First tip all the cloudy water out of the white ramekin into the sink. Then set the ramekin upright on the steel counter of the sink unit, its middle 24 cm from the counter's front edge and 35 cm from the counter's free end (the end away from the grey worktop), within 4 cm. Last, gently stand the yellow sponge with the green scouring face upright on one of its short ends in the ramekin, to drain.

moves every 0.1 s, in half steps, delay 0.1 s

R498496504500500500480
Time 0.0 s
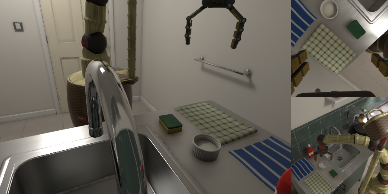C525 R555518393499600500406499535132e472429454

R500508496496504502500
R503528486492512507500
R506552473489520511500
R509568465485524513500
R509576459481528515500
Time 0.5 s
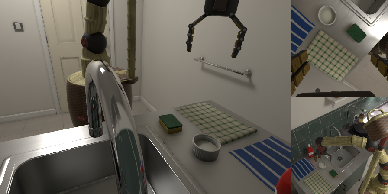C525 R556525389494600495410496544127e476432452

R509578459479528516500
R507576461479528516500
R507576461481528515500
R507578459481530515500
R509580459479530516500
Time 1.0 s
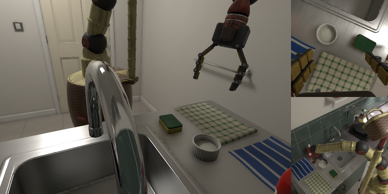C525 R559546377476596484426493567112e491443445

R509578459479528516500
R507576459479528516500
R507576459481528515500
R507576461481528515500
R505566466483524513500
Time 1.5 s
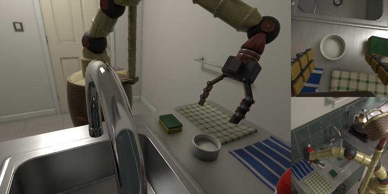C525 R561567366457587478447496585112e507463435

R504552474485518511500
R501530486490512507500
R498512496
hold
hold
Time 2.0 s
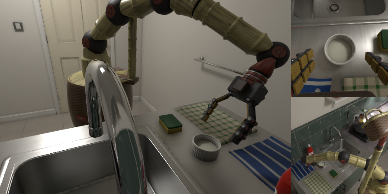C525 R562577360448582477459499591112e516479430

hold
R500498502498500500500
R496502500
R484520497
R469540490
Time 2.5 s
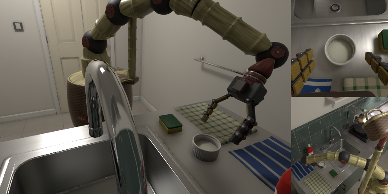C525 R562578360448582476458500591112e516479430

R459556485
R459556485
R467544488
R477528494
R488512499
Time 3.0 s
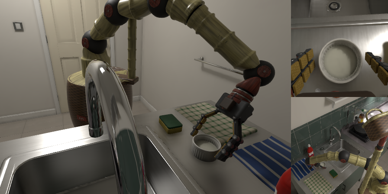C525 R553592356448582476459500591112e514482426

hold
hold
R500496504500500500464
hold
R498496502
hold
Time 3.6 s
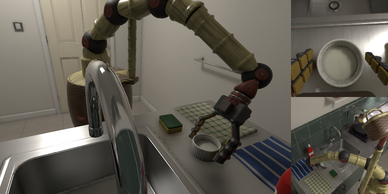C525 R552593356448582476459500591112e514482426

hold
hold
hold
hold
hold
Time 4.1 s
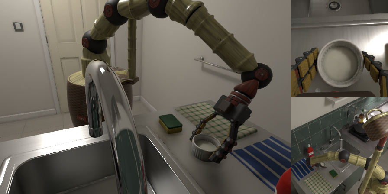C525 R552593356448582476459500591088e514482426

hold
hold
hold
hold
hold
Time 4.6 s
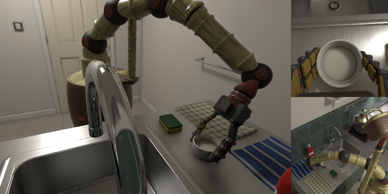C525 R552593356448582476459500591086e514482426

hold
hold
R498494504
R498492504
hold
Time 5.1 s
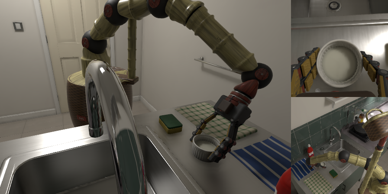C525 R552593356448582476458500591086e514482426

hold
R496494504
hold
R498484504
R498462502
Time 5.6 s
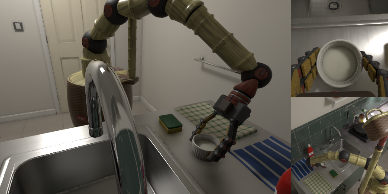C525 R552593356448582476458500591086e514482426

R488440501
R468430498500504500500
R445440492500510500500
R425462486500514500500
R410484483500516500500
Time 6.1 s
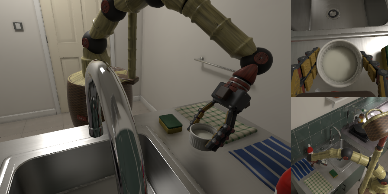C525 R546580356447582477461501592086e508472427

R406492483500516500500
R407494485500516500500
R407494485500516502500
R406494483500516502500
R406494483500516502500
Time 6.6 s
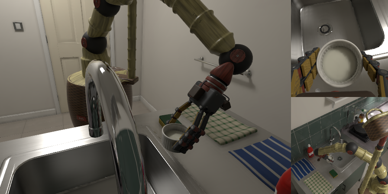C525 R523579351445582485474500597086e496465423

R408494483498516500500
R409494485498516500500
R417494486500514500500
R431494489500512500500
R455494493
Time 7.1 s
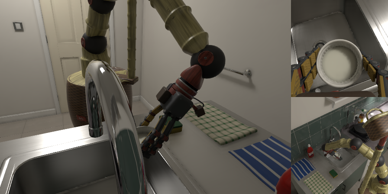C525 R499579346443582493488500599086e485460418

R478496500
R496496502500500502500
hold
hold
R498494502499500490500
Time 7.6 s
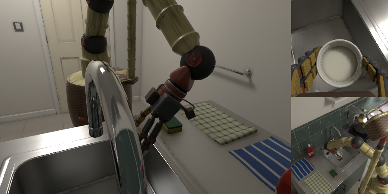C525 R493579345443582495492500600086e482460417

R498492502501500480500
R498488502504502470500
R500490502503502466500
R502488500503500462500
R502488502503500462500
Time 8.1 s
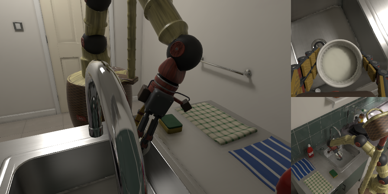C525 R493578345459591497492500600086e475454419

R500486500503500460500
R498488502503500460500
R496488502503500462500
R496488502503500462500
R494488502503500462500
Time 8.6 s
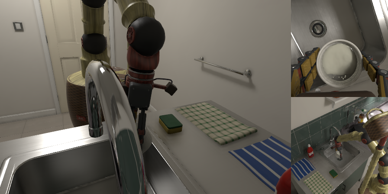C525 R493577345492600499492500600086e462446423

R494488502505500460500
R492488501505500460500
R492492501503500460500
R490492501503500462500
R490490503503500462500
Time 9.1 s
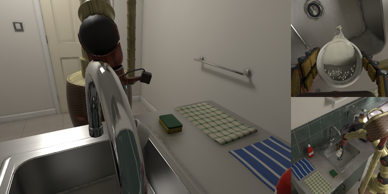C525 R492576344527596502492500600086e451444423

R490492503503500460500
R488492501503500460500
R486494501503500460500
R486494501503500462500
R488498501505500462500
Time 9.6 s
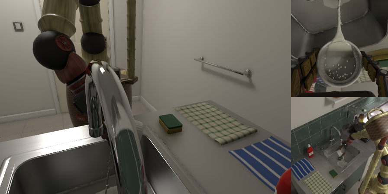C525 R490575344558582504492500600086e441448419

R488498501505500460500
R486498501503500460500
R484498503503500460500
R484500503503500462500
R484502501503500462500
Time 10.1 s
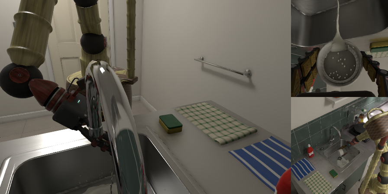C525 R487575344582557507492500600086e432458410

R486504501503500462500
R486504503503500462500
R486502503502502470500
R488500503502502478500
R494496502501500488500
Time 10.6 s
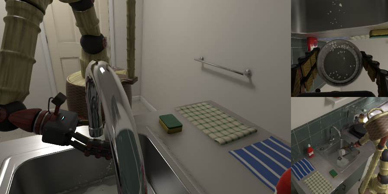C525 R483577344596528508492500600086e424472400

hold
hold
hold
hold
R498496504499498508500
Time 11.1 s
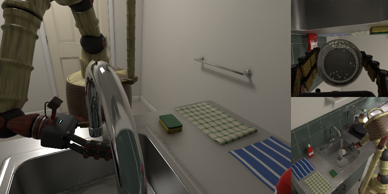C525 R483577344597523508492500600086e423475398

R498494504497494516500
R500492504496488526500
R500492504496486532500
R498492504495486534500
R498492506493484535500
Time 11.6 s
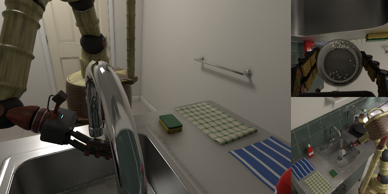C525 R483577344591539514485500599086e426469401

R503494508491482535500
R509494509490480533500
R515494511490478531500
R519492513488478531500
R523494516488478529500
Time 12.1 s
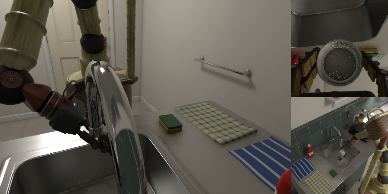C525 R484576345572565523469500595086e434459406

R525494518486476527500
R527494518486476527500
R529494518486476525500
R531494518484474525500
R532496520484474523500
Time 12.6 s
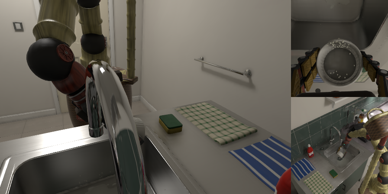C525 R491576349548584527450501586086e445453412

R534496520482474521500
R534496520482474521500
R536496519482474521500
R536498521479474520500
R538498521477474518500
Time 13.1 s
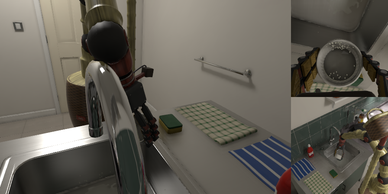C525 R500576353523595521430501572086e456449419

R540496521477474518500
R540498521477474516500
R542498519477474516500
R544498521475474514500
R546498521475476512500
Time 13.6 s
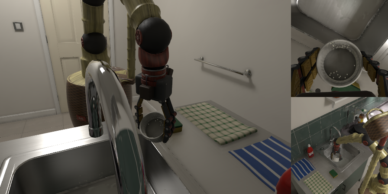C525 R511577358504600505415501553086e465446428

R546498523473476512500
R546500523473476512500
R550500524471476510500
R552500524471476508500
R554500524469478508500
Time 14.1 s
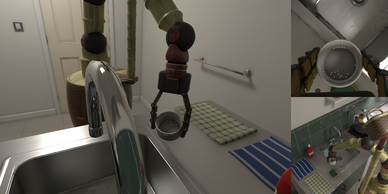C525 R523578362494598480406501533086e473445438

R558498524469478508500
R560502526468480506500
R562506525468482504500
R554518524472486502500
R540534519478490502500
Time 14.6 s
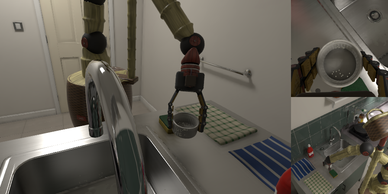C525 R539580368493588452401500514086e481449448

R521544510486494501500
R506544506
R498532502
R496520502
hold
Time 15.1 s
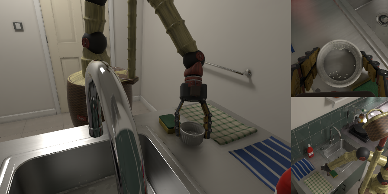C525 R545590370495582443400500509086e487458449

R496500504
hold
hold
R498498502500500500524
hold
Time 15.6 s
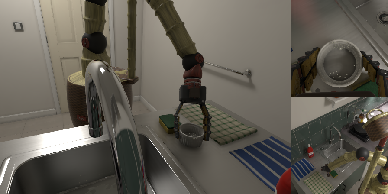C525 R545592370495582443400501509086e487458449

hold
R498494502
hold
hold
hold
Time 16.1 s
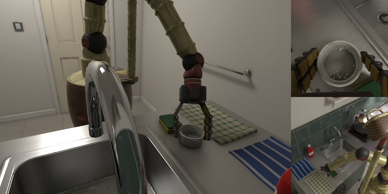C525 R545592370495582443400501509098e487458449

hold
hold
hold
R499472514
R498448528500500500480
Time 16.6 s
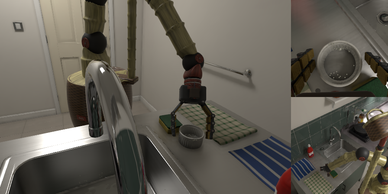C525 R545592370495582443400501509110e487458448

R491428547504494500500
R481430562510488501500
R467448569516480503500
R453476572522474504500
R449492570524470504500
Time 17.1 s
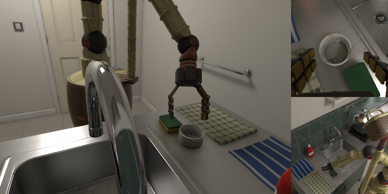C525 R541578382500585447400500501103e477446457

R449496570524470504500
R451496570524470504500
R451496566522472504500
R460496553518478503500
R471496540514484503500
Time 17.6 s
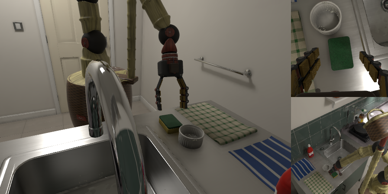C525 R529577399509594466404499474090e464435462

R484496523510490501500
hold
hold
hold
R504520498500502502500
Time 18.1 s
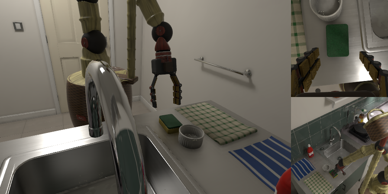C525 R525577405510596474406501466090e461432463

R507544491
R511562487
R513560485
R507550489500500500500
R502534494
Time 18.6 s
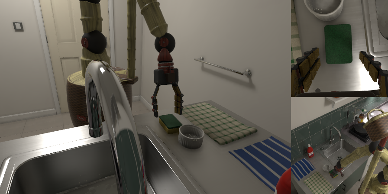C525 R527588402509596474406500467090e469438457

R500514498
hold
hold
R500496502498500500463
hold
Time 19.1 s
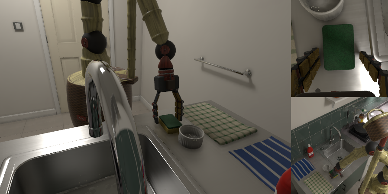C525 R528593401509596475406500467090e472441454

hold
hold
hold
hold
hold
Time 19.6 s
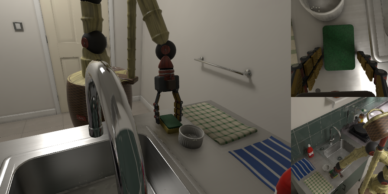C525 R528593400508596474406499467076e472441454

hold
hold
hold
hold
hold
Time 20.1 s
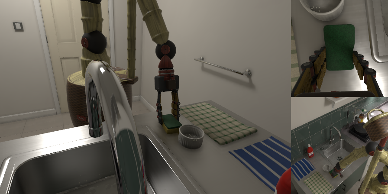C525 R528593401508596474406499467055e472441455

R500476502504504502500
R504456502510510503500
R510446501516518503500
R512452503523524506500
R516454501527526506500
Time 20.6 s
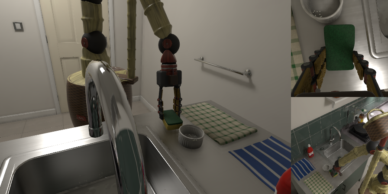C525 R529587400505598479404500473055e472438454

R520456499528526504500
R518456497528528502500
R516458495528528502500
R516462493528528502500
R517466489528528500500
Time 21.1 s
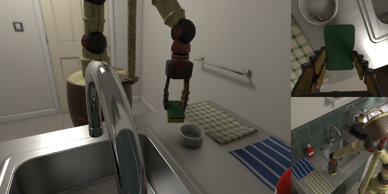C525 R533576399500600503400500497055e473437449

R517468485528528498500
R517472483528526496500
R517478481528526494500
R516480479526528494500
R516482477525528492500
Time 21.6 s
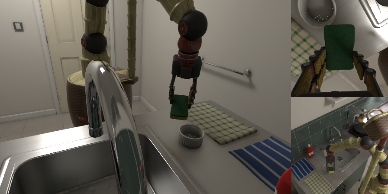C525 R538569395505596527402499521055e476440438

R514484477525528490500
R512486473525528488500
R512486473525528488500
R512488473523526488500
R512492473523526486500
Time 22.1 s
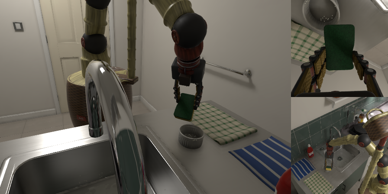C525 R542565387522587545411500545055e475446427

R508494473523528484500
R506494473523528482500
R504494474521528482500
R504494474521528482500
R502496476519528481500
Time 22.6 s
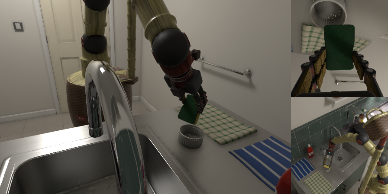C525 R545564380545572553424500565055e471452417

R500500476518528479500
R496500478516528479500
R493502482516528477500
R491502485514528477500
R491504487514528477500
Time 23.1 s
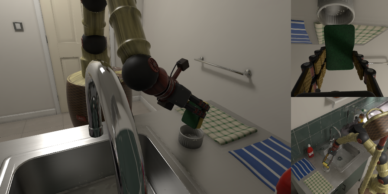C525 R545565373570553549443500582055e466457410

R489502489512526477500
R487504493510526477500
R488504495508522479500
R490502499507516483500
R494498498503508492500
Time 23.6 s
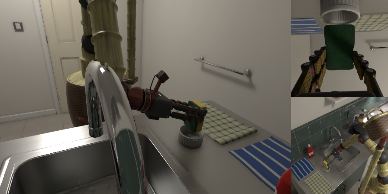C525 R542567370588532535463500593055e460461407

hold
hold
R498496504500500500500
R498500504
R503512508
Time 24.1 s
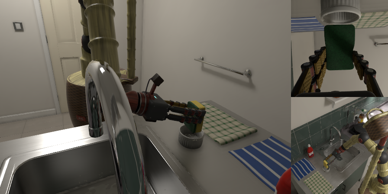C525 R542567369590528532467500594055e460462406

R505526512
R505536512
R500538506
R498534504
R498530502
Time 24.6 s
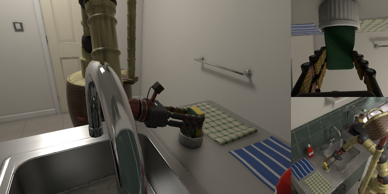C525 R543574371590528532467500594055e461467403

R498524504
R498516504
R498506504
hold
hold
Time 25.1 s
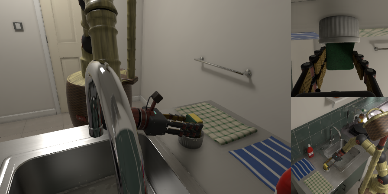C525 R542581371590528532466500594055e462471401

R500496502500500500531
hold
hold
R498496502
hold
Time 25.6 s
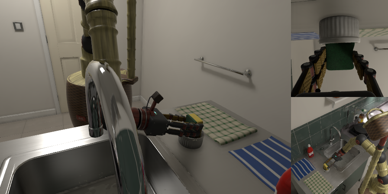C525 R543581371590528532467499594055e462472401

hold
hold
hold
hold
hold
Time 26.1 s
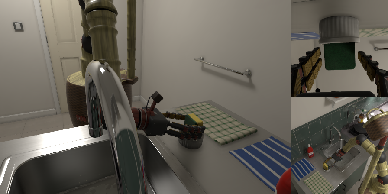C525 R543581371590528532467499594086e462472401

R496494502
R480484497
R463468491
R449444484
R447426484
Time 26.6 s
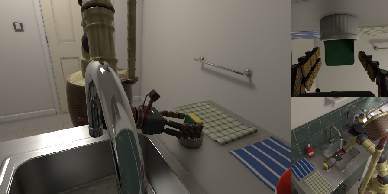C525 R539578370590528532467499594086e460469401

R457412489
R473410494
R484422497
R490440499
R492468501
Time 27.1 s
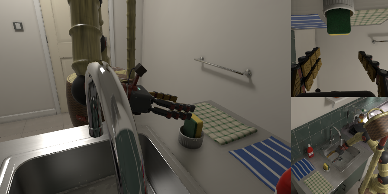C525 R530558366591528532467500594086e452456409

hold
hold
hold
hold
hold
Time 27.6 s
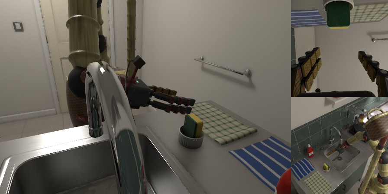C525 R529554366590528532467499594086e451454410

hold
hold
hold
hold
hold
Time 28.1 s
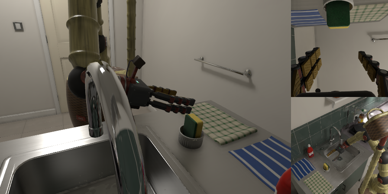C525 R529554366590528532467499594086e451454410

hold
hold
hold
hold
hold
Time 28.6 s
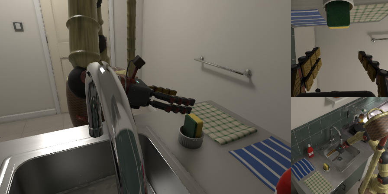C525 R529554366590528532467499594086e451454410

hold
hold
hold
hold
hold
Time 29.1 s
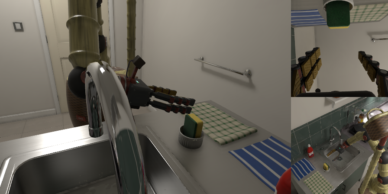C525 R529554366590528532467499594086e451454410

done
